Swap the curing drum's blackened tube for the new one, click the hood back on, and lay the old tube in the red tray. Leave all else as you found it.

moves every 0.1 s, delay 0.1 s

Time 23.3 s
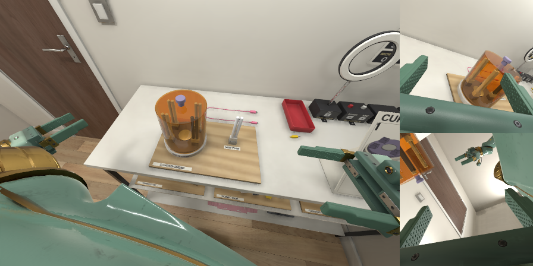C552 R552561273403508523475476406110e608597201 L416573319556506583580469449110e412589209

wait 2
L503499502500501500500
L508497506500503501500
L513496509501506501500
L518495512501508502500
L524493514501509503500
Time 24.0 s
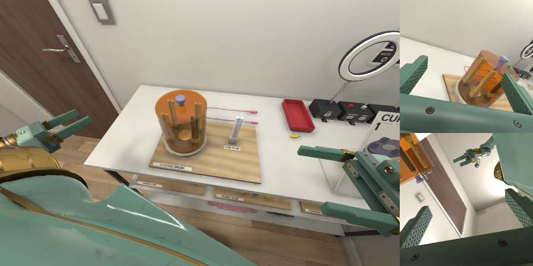C552 R552561273403508523475475406110e608597201 L421571323562507578576471442110e408589214

L530491515501511504500e480503526
L534490516502513504500
L540490516502515504500
L548489515503517504500e478503545
L555487513503520504500e482505555
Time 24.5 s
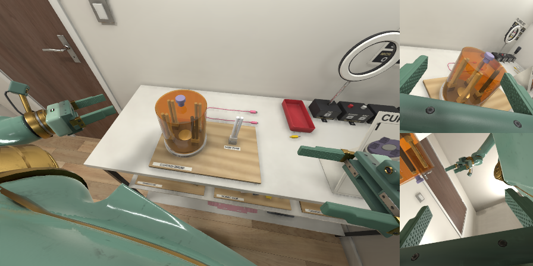C552 R552561273403508523475475406110e608597201 L442566332580509560560479423110e396590233

L558486510503522503500e488506563
L556487507503522502500e496507565
L551487505503521501500e503507563
L545486502503520501500e508503559
L541485500503520503500e511499558
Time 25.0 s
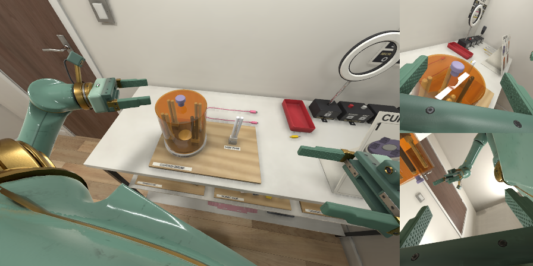C552 R552561273403508523475475406110e608597201 L471559335596510525526486405110e394593266

L537486499503519505500e511493556
L533486498504517507500e510488553
L529486497505516509500e510482551
L524487498505514510500e509477547
L519488499504512512500e507473542
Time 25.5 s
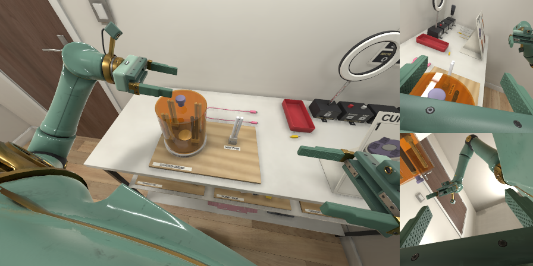C552 R552561273403508523475475406110e608597201 L488552335597524495496494400110e399585295

L513490501504510513500e506469537
L508490503505507513500e503467531
L503491505505505513500e502467526
L498491506504503514500
L494491508503500513500
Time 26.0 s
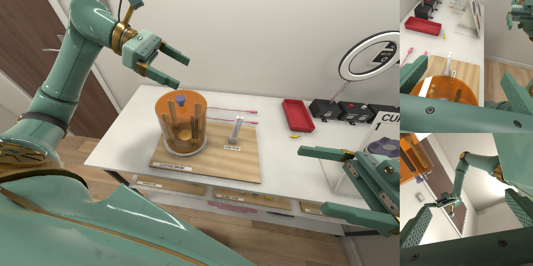C552 R552561273403508523475475406110e608597201 L492547336588546486485499401110e401571309

L491490509503499512500
L489491508503498511500e495471507
L488491508502497510500e494474504
L487492508501496508500e495478502
L488492507501497507500e494481500
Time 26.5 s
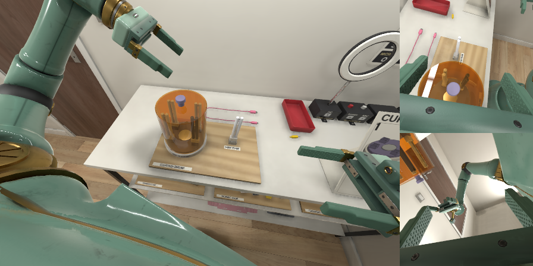C552 R552561273403508523476475406110e608597201 L486542341575565492489500401110e399553315

L489493506501497505500e495484499
L490494505501497504500e495488498
L492496504501497503500e497491499
L495497502500498502500e498494499
L497498501
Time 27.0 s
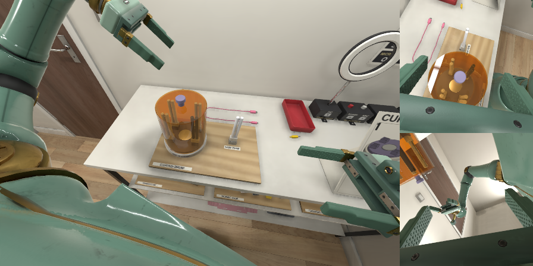C552 R552561273403508523475475406110e608597201 L481540344571571496494500400110e397547314

hold
hold
hold
R500501500 L500501500
R500506500e509499496 L500507500500500501500e498503500
R500515500e516502493 L500515500e497509500
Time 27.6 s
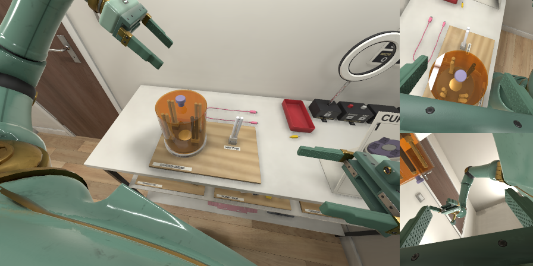C552 R552561273403508523476475406110e609596200 L481540344570571496494500400110e396546314

R501522501e516507493 L501522501e496515499
R501526501499500501500e513510492 L501526501e494517498
R500523500e511512494 L500524500e495518499
R500519499500500500500e509513497 L499519499e497518500
R500518498e509512497 L499517499e497517500
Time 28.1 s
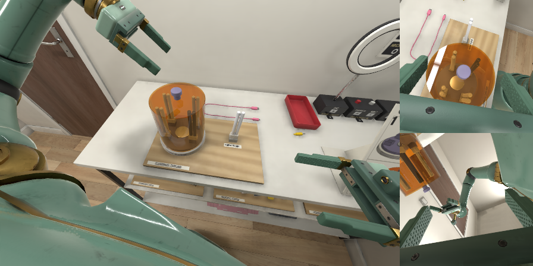C552 R550562269403507523476475406110e614590192 L479541340570571496494500400110e392544309

R500514499e510511499 L499513498e498516501
R499506499501500500500e510506500 L499505498e500511502
Le501504502
hold
L500500499500500499500
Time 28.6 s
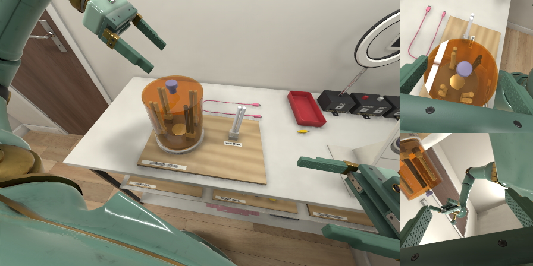C552 R548560266403507523476476406110e616587190 L477539337570571496494500400110e390543307

hold
L500501500500500500460
L501504499
L502510498
L504519498
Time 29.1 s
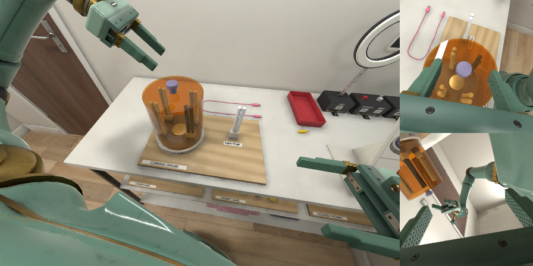C552 R548560267403507523476475406110e616587190 L478540337570571496494500400070e390543307

L506527497500499499500
L508530497
R500499499 L509528497
L510523498
L510518498
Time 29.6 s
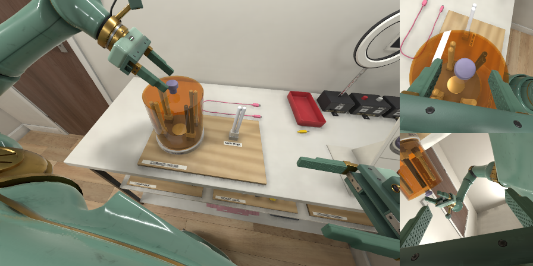C552 R548560266403507523476475406110e616587190 L483556336571570496495500400070e386543303

L507513499
L504508499
L502504499
hold
hold
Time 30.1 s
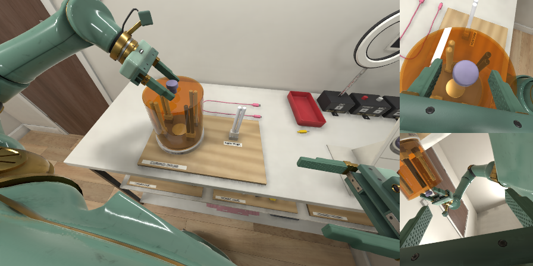C552 R548560266403507523476475406110e616587190 L485560336571570496495500400070e387545304

L500499500500500499460
L500499500500500499460
L500499499500500500460
L500500499500500500460
R500500499
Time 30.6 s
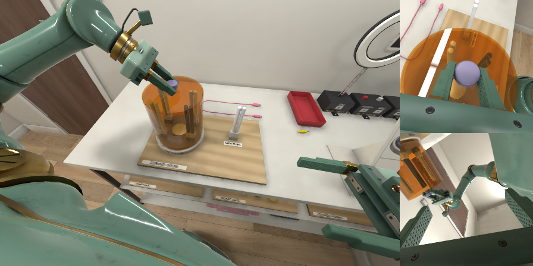C552 R548560266403507523476475406110e616587190 L485560336571570497495500400033e387545303

hold
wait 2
L500493498
L500485498
L500470499
L500459500500500500500
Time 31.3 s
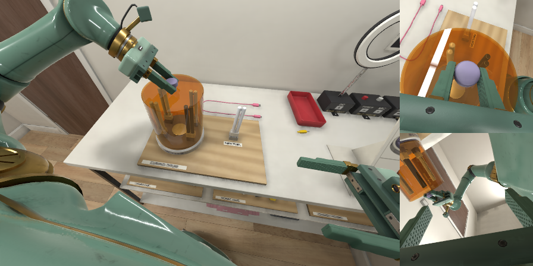C552 R548560266403507523476475406110e616587190 L485556336571570496495500400033e389546306

L501452501
L501449501
L501447500
L501447500
L501450500
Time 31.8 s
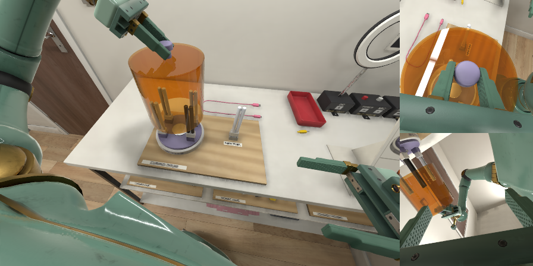C552 R548560266403507523476475406110e616587190 L485530336571570496495500400033e401541317

L501455500501500500500
L501467500
L501478500
L500489500
hold
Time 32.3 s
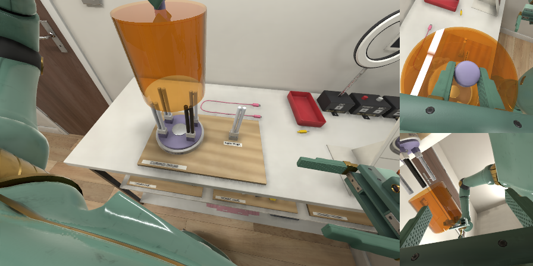C552 R548560266403507523476475406110e616587190 L485513336571571496494500400033e408533322

hold
hold
L494499502
L486499506
L473499512
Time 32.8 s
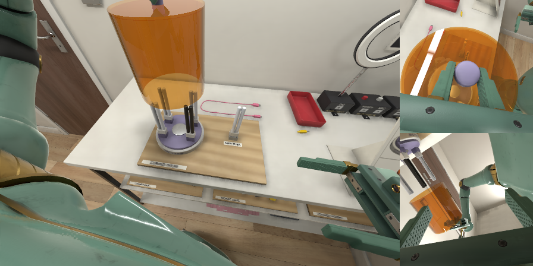C552 R548560266403507523476475406110e616587190 L484512337571570496494500400033e407532322

L463499518
L457499521
L455499522
L453499523
R499500500500500499460 L453499523
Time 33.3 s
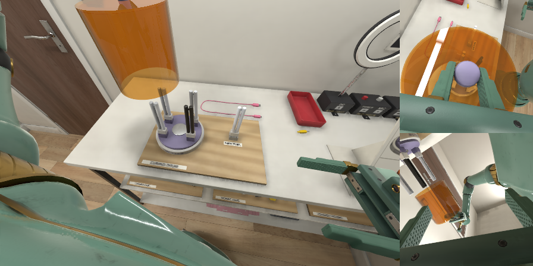C552 R548560266403507523476475406110e616587190 L463512347571570496494500400033e398531315

R496500504500500498460 L453499523500499501500
R491499510501499496460 L454500522
R483500519501498493476 L457503521
R476500528501497489500 L462508519
R471500534501497487500 L470518515
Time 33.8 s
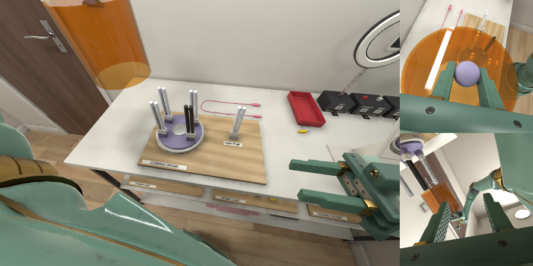C552 R543560273403515521476478405050e617587198 L438513359571570496494500400033e394526311

R470500536502497486500 L480529509500500501500
R470501537502497486500 L489539504
R470501537502497486500 L496546500
R470500537502497486500 L499550498
R470500537502498485500 L499550498
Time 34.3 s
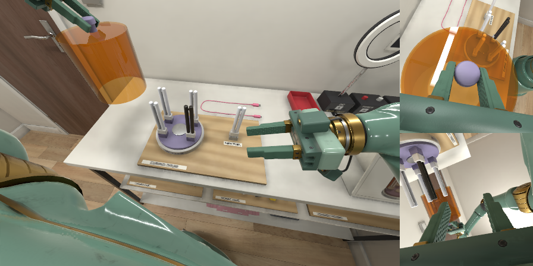C552 R526561293409538515478487403050e614579232 L431533363570571497495501400033e389532306

R470500537502498485500 L499550498
R471500537502497486500 L499549497
R471500537503497486500 L499545497
R472500537503498486500 L499541498
R476500533502498488500 L499530498
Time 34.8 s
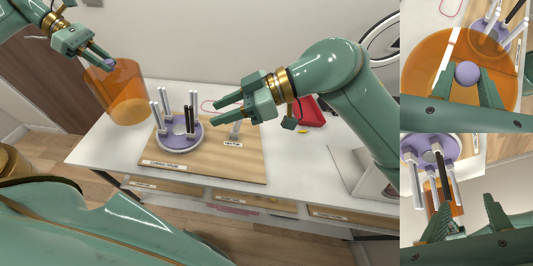C552 R510561313421560511482495402050e601562259 L431559363570571497495501400033e381536296

R480499527502498490500 L500520498
R486499518502499493500 L500512498500500500500
R492499511501500496500 L500507498
R496499505
L501503500
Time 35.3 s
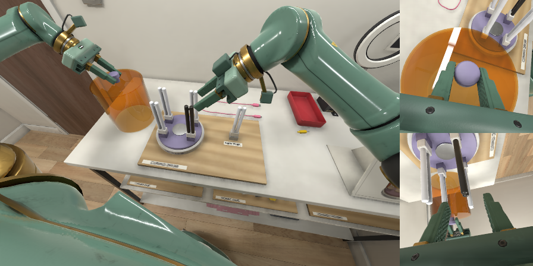C552 R502561325430571510485499401050e587549271 L431568363571570497495501400033e380536294

hold
hold
hold
R498504501 L502503499500500501531
R494510501e495510501
R490516501500501501500
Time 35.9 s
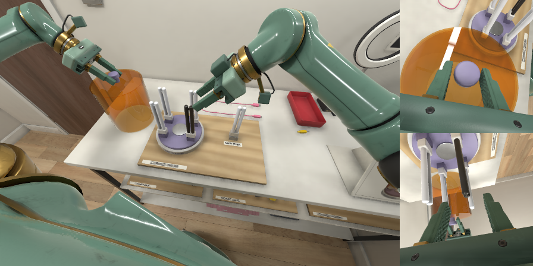C552 R500563325430570511484499401050e586551271 L431568363571571497495501400064e380536294

R487520502 L500500500
R487520502 L500496500
R489518501 L500489500
R493513500 L500479500
R495507500501500501500 L501473500
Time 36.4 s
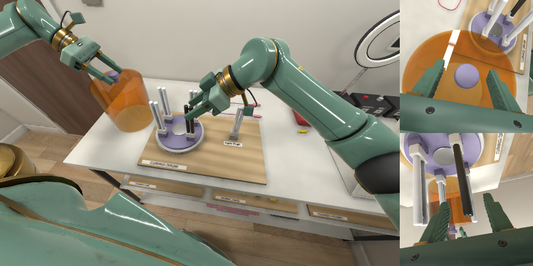C552 R495572326429570511484499401050e582557271 L431563363570571497495501400064e380536294

L501475499
R499501499 L500483499
L500491500
hold
hold
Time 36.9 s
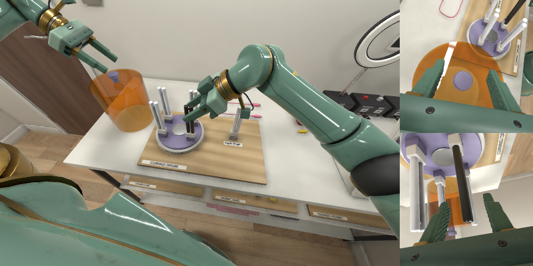C552 R494574326429569512484500401050e582558271 L431556363570571497495501400064e381536296

R500499500500500500460 L500500499
R500499500500500500460
R500499499500500500460
R500500499500500500488
hold
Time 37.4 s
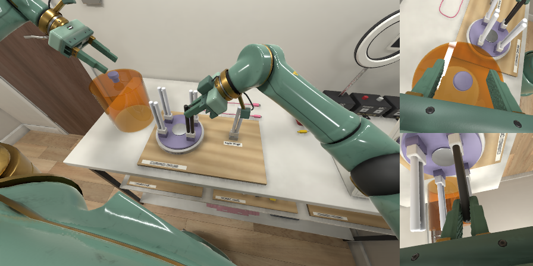C552 R494573326429569512484499401011e582558271 L431556363570571497495501400064e381536296

hold
R500495499
R500490500
R501480500
R501476499
R500479499
R500487500
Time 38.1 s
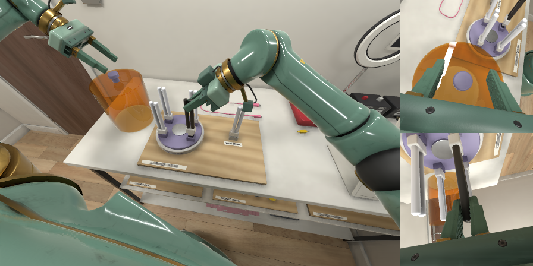C552 R494566326429569511484499401011e582553272 L431556363570571497495501400064e381536296

R500493500
hold
hold
hold
R507500497501499498500
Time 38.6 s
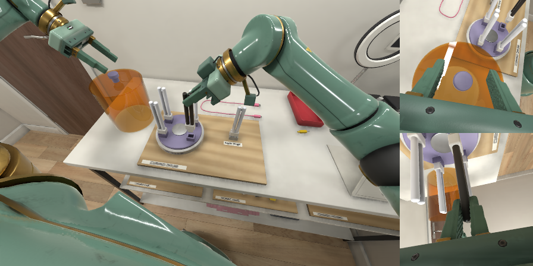C552 R494563326429569511484499401011e581551273 L431556363570571497495501400064e381536296

R515499494502497495500
R527498490504493492500
R537499487505491490500
R544498485505489488500
R547498484506489487500e527481487
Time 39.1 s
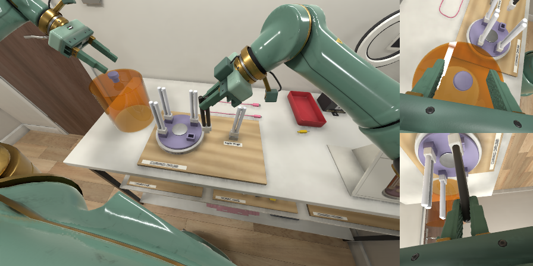C552 R507563322437577510494508400011e589546270 L431556363570571497495501400064e381536296

R547498483506489486500e526481485
R547498483506488486500
R547497485506488486500
R547499488506488486500 L501500499500500500486
R543502494506489486500 L507500498
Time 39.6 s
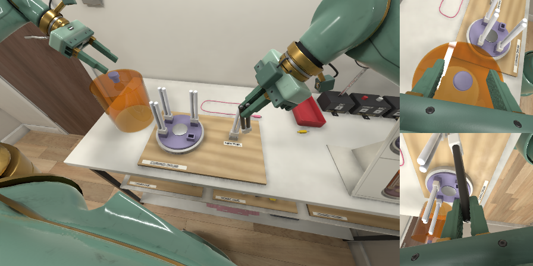C552 R532562314456589509519519404011e604536261 L431556363570571497495501400064e381536296

R539505501506489486500 L514501495500501500500
R536509510506489486500 L527503491
R534512516506489486500 L539504487500501500500
R532514520507489486500 L546505485500501500500
R531514521507489487500 L548505484500501500500
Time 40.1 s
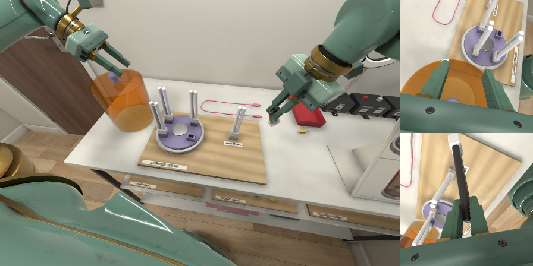C552 R552567318477597512543521412011e609528256 L445558359570571496493500400050e381536296

R530514522507488486500 L550505484500501500500
R530513522507489486500 L551505484500501500500
R530513522507489486500 L550505484500501500500
R530514521507489487500 L550505484501502500500e513502518
R529513521507489487500e500505502 L550505484e517501519
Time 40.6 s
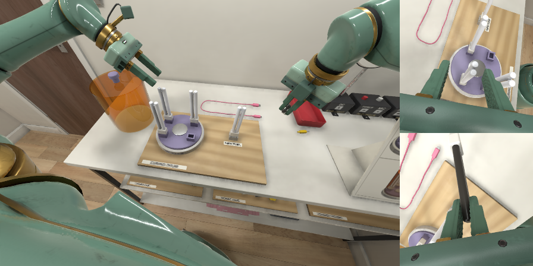C552 R569575330498598522565518426011e608525257 L472561351569572494491500400050e385538302

R529513522507489486500 L550505483500501500500
R529514523507489486500 L550506484500501500500
R529512523508488487500 L550505484500501500500
R528513522508488487500 L549505484500501500500
R529513522507489487500 L550505483501502500500
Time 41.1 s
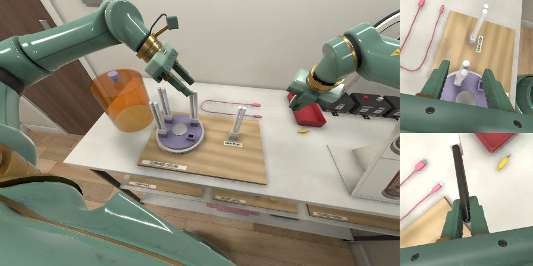C552 R585582342515592536583508444011e608528257 L499564342568573493489500401050e396540314

R528512522507489487500 L549506484
R528512522507489487500 L549506484500501500500e537501522
R528513519508489487500 L543505486500501501500
R529515516507489488500 L537503488
R530517511506490489500 L525502492501500500500
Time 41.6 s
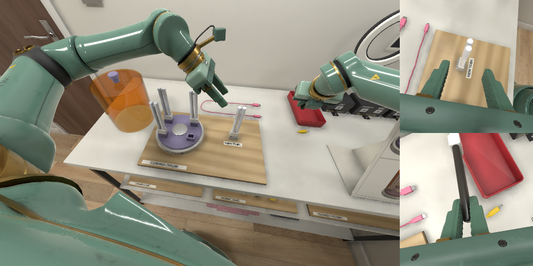C552 R602590354529580552593490464011e608535258 L526568334567574491486500401050e419542328

R531518506506491490500 L515501495
R530518501506493491500 L507500497
R526516498505494493500
R519512498503496495500
R511507498502498497500e503500496
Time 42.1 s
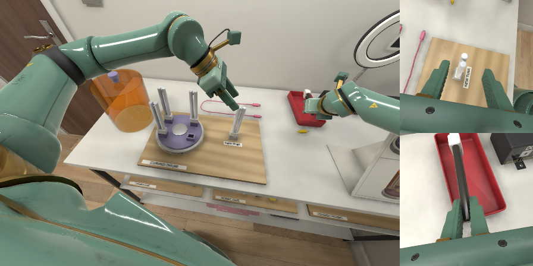C552 R617598356533571562594479474011e612541253 L530568333567574491486501401050e422542329

R504503498501499499500
R501500499
hold
hold
hold
hold
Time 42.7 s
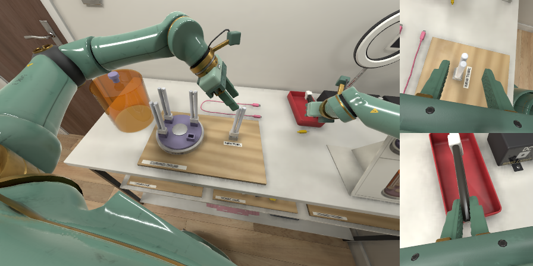C552 R619600356533570563594478475011e613542252 L530568333567573491486501401050e422542329

R499498499
L499499499
hold
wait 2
L503504500500501500500
L507509500
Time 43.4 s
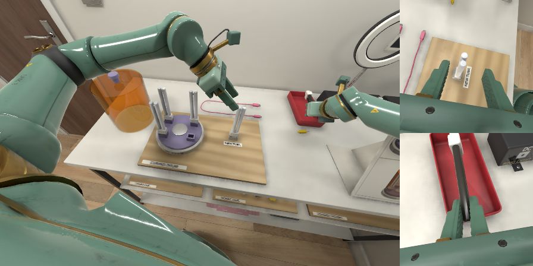C552 R619600355533570563594478475011e613542252 L530568333567573491486501401050e423542329

R500499500 L511516500
L513521500500500501500
L513522499
L511519498500500500500
L507513498
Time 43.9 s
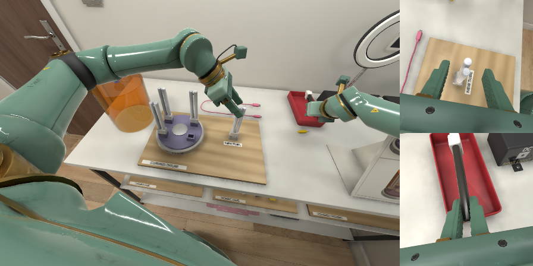C552 R619600356533570563594478475011e613542252 L536577333566574490485500401050e428546330

L504508498
hold
hold
hold
L500499500500500500460
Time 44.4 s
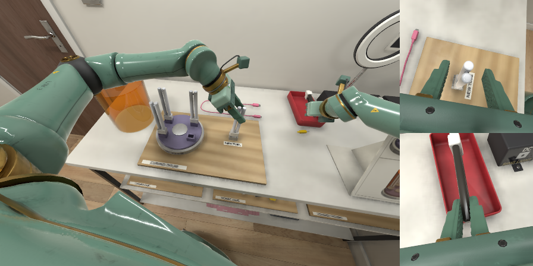C552 R619600356533570563594478475011e613542252 L538581333567574490485500401050e430548330

L500500500500500500460
L500500499500500500460
L499499499500500500486
hold
L500499500
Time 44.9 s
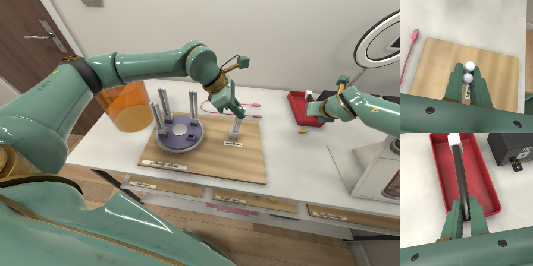C552 R619600356533570563594478475011e613542252 L538581333567574490486500401012e430548330

hold
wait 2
L500494499
L500488499
L500478500
L500471500
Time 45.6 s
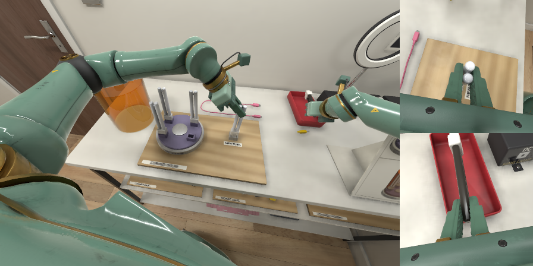C552 R619600356533570563594478475011e613542252 L538578333567574490486500401012e430546331

L500466500
L500467499
L500474499
L500485499
L500493500
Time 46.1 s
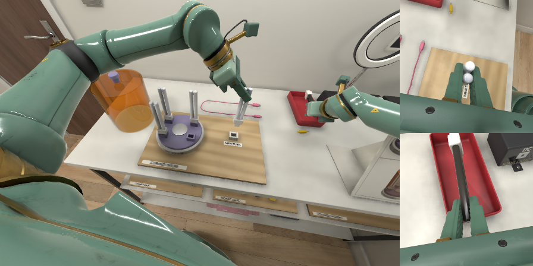C552 R619600356533570563594478475011e613542252 L538563333567574490485500401012e431540332

L500497500
hold
hold
L493500498
L486500497
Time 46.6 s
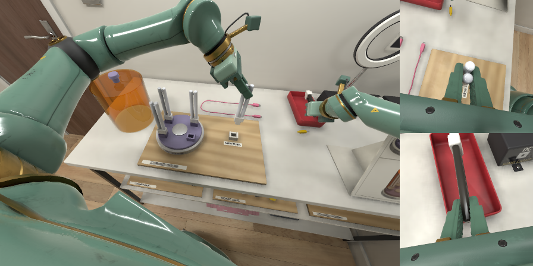C552 R619600356533570563594478475011e613542252 L538562333567574490485500401012e432539332

L474499495
L464499493
L457499492499500500500
L454499492
L454499492
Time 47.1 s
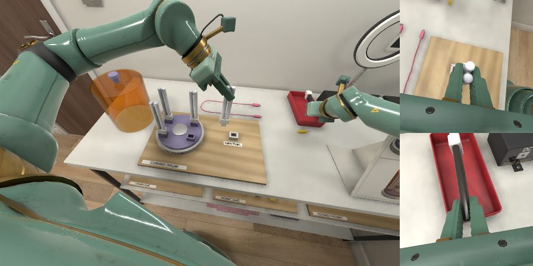C552 R619600356533570563594478475011e613542252 L520561330567574491486500401012e412540324

L454500491499500500500
L458502491
L465504493
L476508495
L486511497
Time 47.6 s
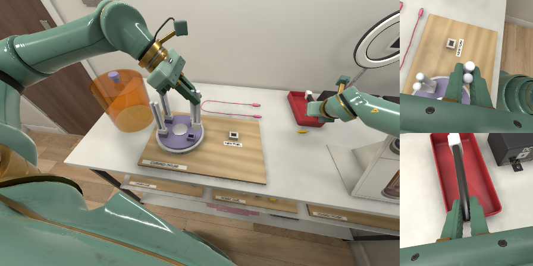C552 R619600356533570563594478475011e613542252 L500563326567573491486500401012e396539313

L494510498
L498506499
L500503500
L500501500
hold
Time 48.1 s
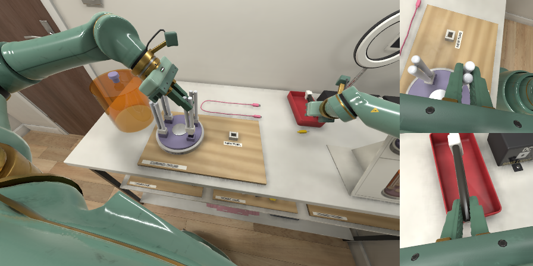C552 R619600356533570563594478475011e613542252 L496567326567574490486499401012e392540310

hold
L500501500
L500503500
L499506500
L499508500
L499509500
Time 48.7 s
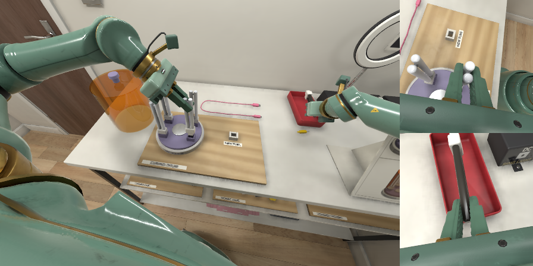C552 R619600356533570563594478475011e613542252 L496569326567574490486499401012e392540309

L500509499
L500510499501500500500
L500510499
L500507499
L500505499
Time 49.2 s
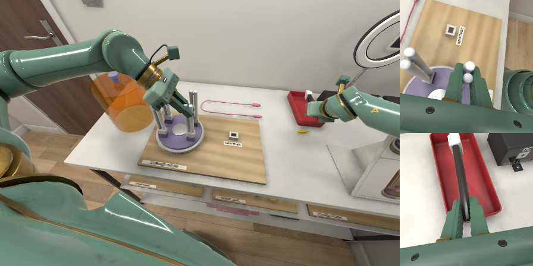C552 R619600356533570563594478475011e613542252 L497574326567574491486500401012e391541309

hold
hold
L500501499
L500499499501500500500
L500498499
hold
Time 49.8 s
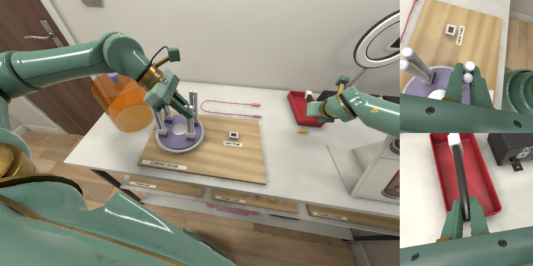C552 R618600355533570563594478475011e613542252 L497574325567574491486501401012e391542309

hold
L499498500500500500530
hold
hold
L500500499
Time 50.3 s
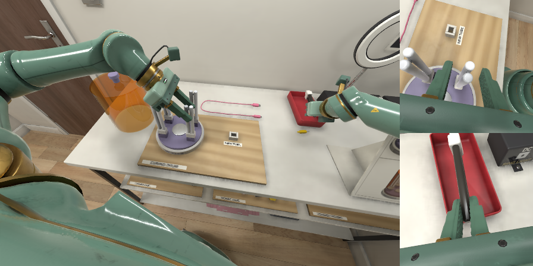C552 R619600356533570563594478475011e613542252 L497574326567574491486500401042e391542309

L500496499
L500490499
L498481501
L495473503
L485472508500499499528
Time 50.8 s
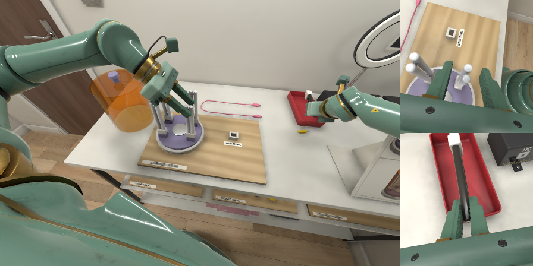C552 R619600356533570563594478475011e613542252 L496566326567574491486501401042e391540309

L472479515
L461486520500499499500
L455492524500498499500
L453495525
L452495525500499499500
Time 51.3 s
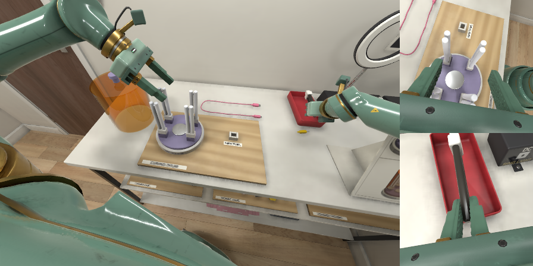C552 R619600356533570563594478475011e613542252 L475559337568573493489501401070e382536298

L452495525500498499500
L451496525
L451496526500498500500
L452496526e498502498
L452496526500498500500e500503502
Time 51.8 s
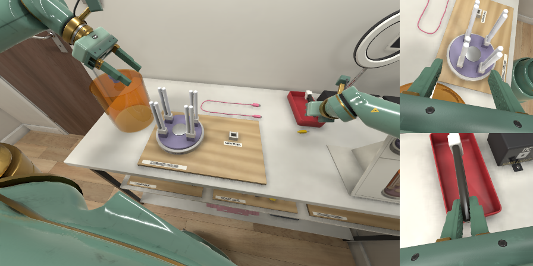C552 R618599355533570563594478475011e613541252 L449556351570571495492501400070e379535291

L452496526
L455496523499499500500
L459497521499499500500
L469498517500499501500
L480499511500499501500
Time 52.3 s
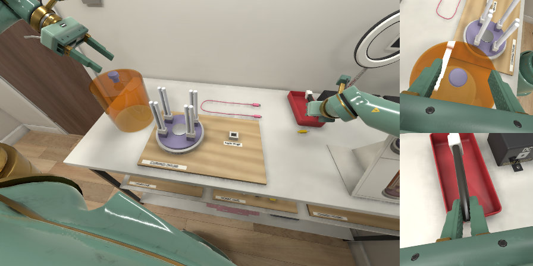C552 R618599355533570563594478475011e613541252 L427553362572570496494501400070e380535294

L490499506
hold
hold
L500500499
hold
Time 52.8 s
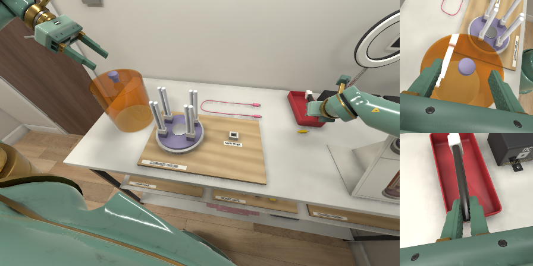C552 R618599355533570563594478475011e613541252 L423553364571570496494501400070e382536297

L501502499
L503507498
L507514497500500501500
L510521496
L511523497500500501500
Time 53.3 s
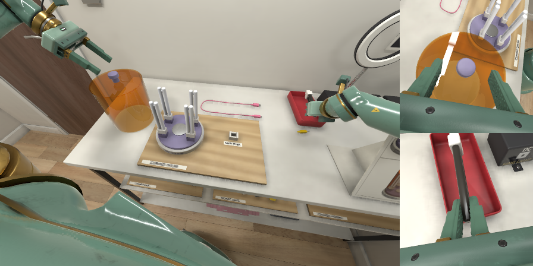C552 R618599355533570563594478475011e613541252 L426558363570571496494500400070e381536296

L511521497
L510515498
L506510499
L503505499
L501502499
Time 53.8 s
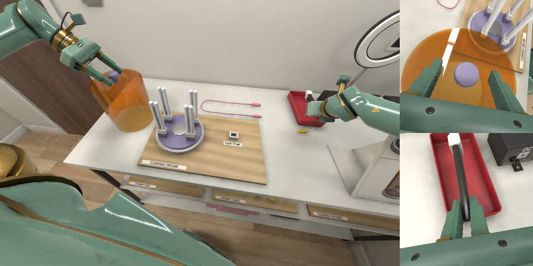C552 R618599355533570563594478475011e613541252 L431567363570571496494500400070e380536294

hold
hold
L500500499500500500460
L500500499500500500460
L499499500500500500460
L499499500500500500467
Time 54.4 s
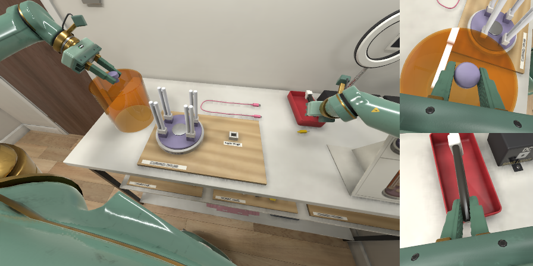C552 R618599355533570563594478475011e613541252 L431567363570571496494500400033e380536294

L500499499
hold
hold
hold
L500493500
L500485500
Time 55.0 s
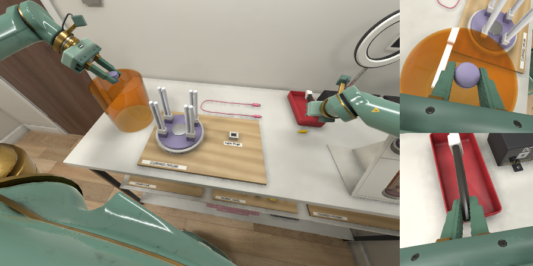C552 R618599355533570563594478475011e613541252 L431567363570571496494500400033e380536294

L500472500
L500461500
L501454500
L501451500
L501449500
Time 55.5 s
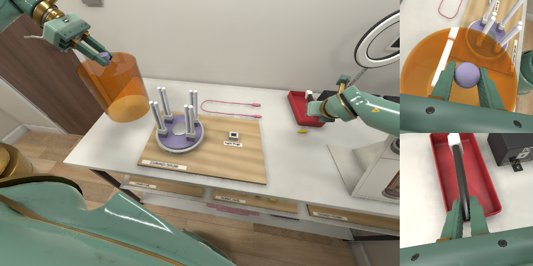C552 R618599355533570563594478475011e613541252 L431547363570572496494500400033e383536299

Re500500499 L501449500e514490518
L502449500
L501450500
L501453500501500500500
L501456500
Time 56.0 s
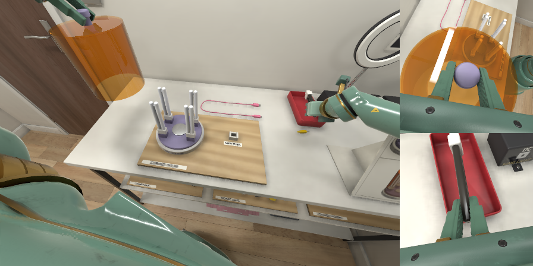C552 R619599355533570563594478475011e613542252 L431524363570571496494500400033e390530307

L501467500
L500479499
L499489499
hold
hold
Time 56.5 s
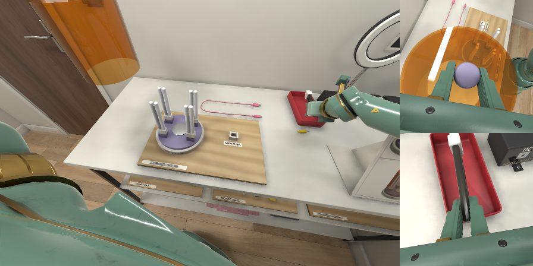C552 R619599355533570563594478475011e613542252 L431512363570571496494500400033e396519310

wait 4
L501499498
hold
hold
hold
L506498496
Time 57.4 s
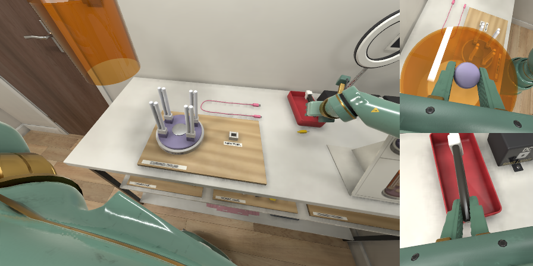C552 R619599355533570563594478475011e613542252 L431512363570571496494500400033e395520310

L516498491e496508497
L529498484
L540498479
L546498476
L549498474499500500500
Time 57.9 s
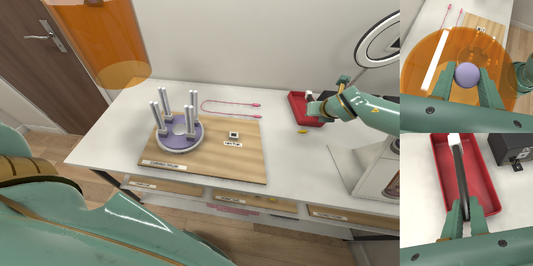C552 R619599355533570563594478475011e613542252 L445512356569572497495501400033e394524310

L550497472
L550497473
L549498473500501501500
L548498474
L543501477
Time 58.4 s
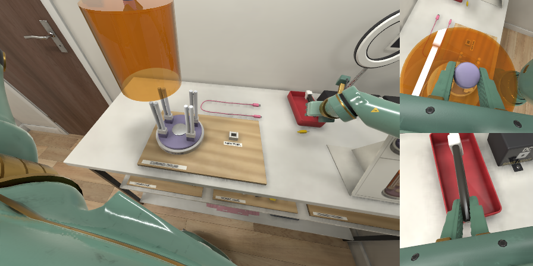C552 R619599355533570563594478475011e613542252 L472511342568573496495500400033e398527314

L535507481
L521518488
L509529494
L501539497
L498545498
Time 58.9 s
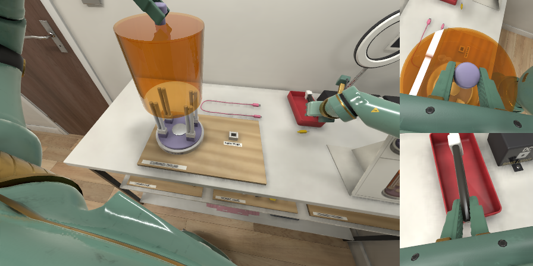C552 R618600355533570563594478475011e613542252 L485521336569573496494500400033e402531318

L498547499
L498544499
L499533498
L499521498
L499509499
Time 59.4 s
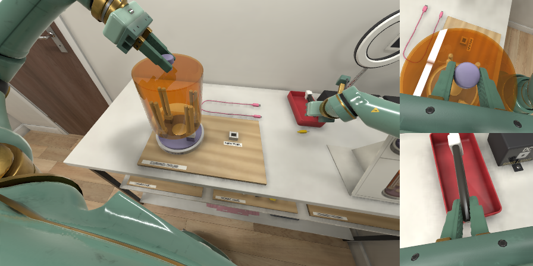C552 R619599355533570563594478475011e613542252 L485543335569573496494500400033e392539309

hold
hold
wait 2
L501501499
L502504500
L504510500
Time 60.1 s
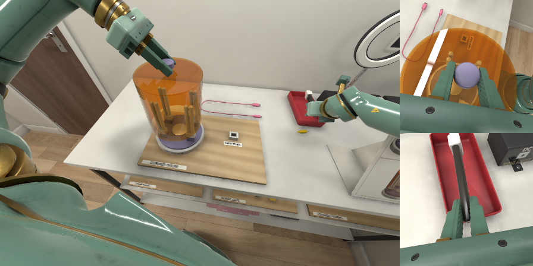C552 R619599355533570563594478475011e613542252 L485545335568573496494500400033e391539308

L504516499
L502519499
L500520499
L499517498
L499513498
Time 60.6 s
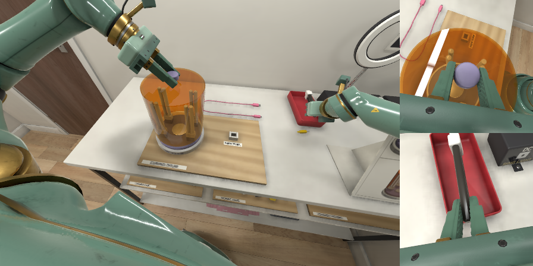C552 R619599355533570563594478475011e613542252 L487555336568573496494500400033e389541306

L498509499499500499500
L496507500499500498500
L495505500
L496503500499500499500
L498503499
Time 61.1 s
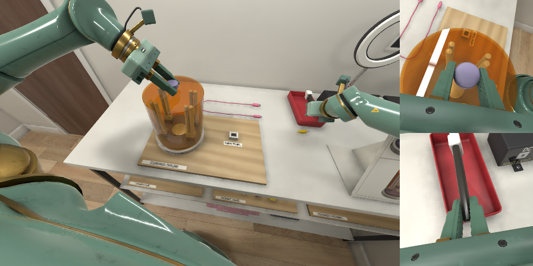C552 R619599355533570563594478475011e613542252 L486560336570571496495499400033e387541304

hold
hold
L499500499
L499498499
L499497499500500500500
hold
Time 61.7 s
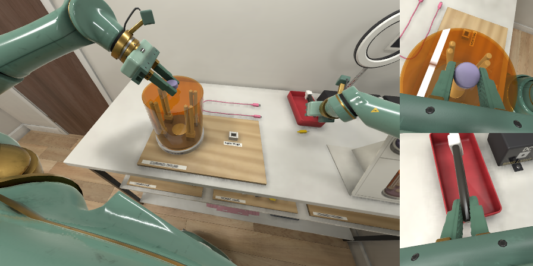C552 R618600355533570563594478475011e613542252 L486560336570571496494499400033e387540304

hold
R501500502 L499498499500500500531
R503503507
R506508513501499500500
R508512518502499499500 L500499500
R508516517 L498495500
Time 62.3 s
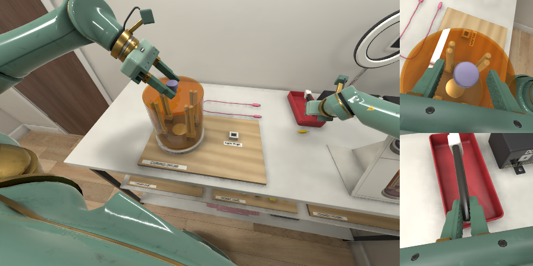C552 R621602360533570564594478476011e609545256 L486559336570571496494499400064e387540304

R506517513 L494488500
R504516509 L489477500
R502514505 L484469501
R501511502501500500500 L482464502
R501506501 L483466501
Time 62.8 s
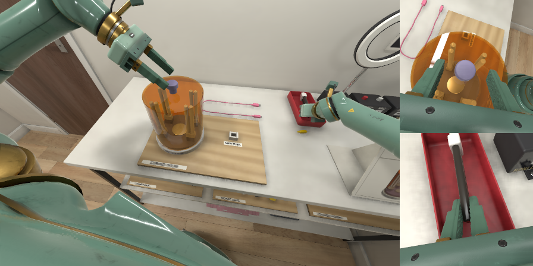C552 R623611365533569564594478475011e603552261 L481550337570571496495499400064e386539303

L488474501
L493484500
L496492500
R500499499
hold
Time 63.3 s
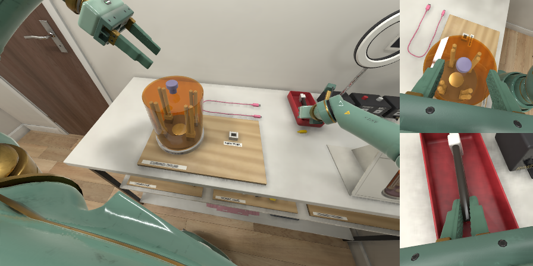C552 R623613366533569564594478475011e602553261 L475539337570571495494499400064e386537303

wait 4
L500500500
hold
hold
hold
R499499500500500500515
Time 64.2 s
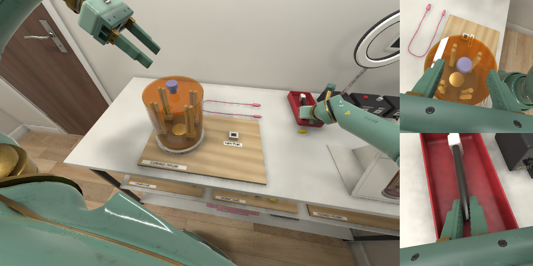C552 R623613366533569564594478475011e602553261 L475539337570571495494499400064e386537303

R499499500500500500510
hold
hold
R500498499
R500494498
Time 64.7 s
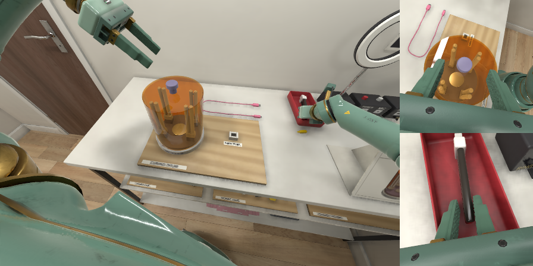C552 R623613366533569564594478475021e602553261 L475539337570571495494499400064e386537303

R499488497
R499480496
R497475495
R494471495
R488469495500500500538
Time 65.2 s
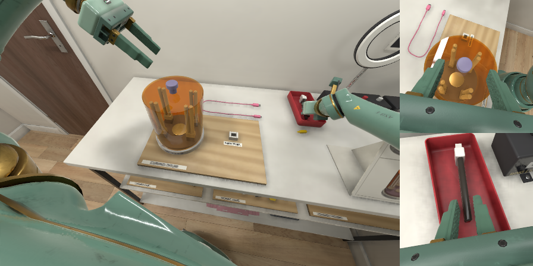C552 R622604364533569565594478475021e606547259 L475539337570571495494499400064e386537303

R482466496
R478467498
R479471499
R483478499
R488486499
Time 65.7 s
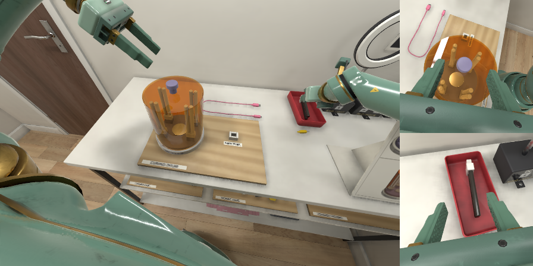C552 R613588363533569565594478475059e609536257 L475539337570571495494499400064e386537303

R493492499
hold
hold
hold
hold
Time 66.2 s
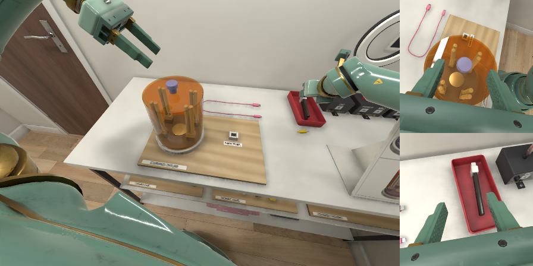C552 R610584362533569565594478475059e608533258 L475539337570571495494499400064e386537303

hold
hold
hold
hold
hold
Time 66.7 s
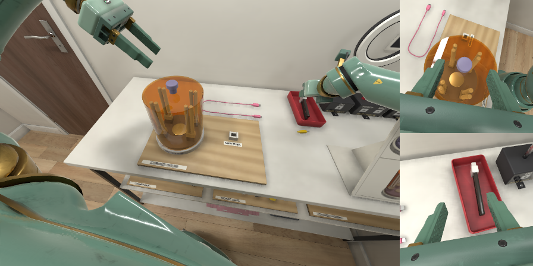C552 R610584362533569565594478475059e608533258 L475539337570571495494499400064e386537303

hold
hold
hold
hold
hold
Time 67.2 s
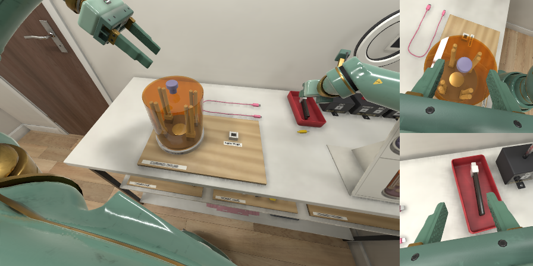C552 R610584362533569565594478475059e608533258 L475539337570571495494499400064e386537303

done
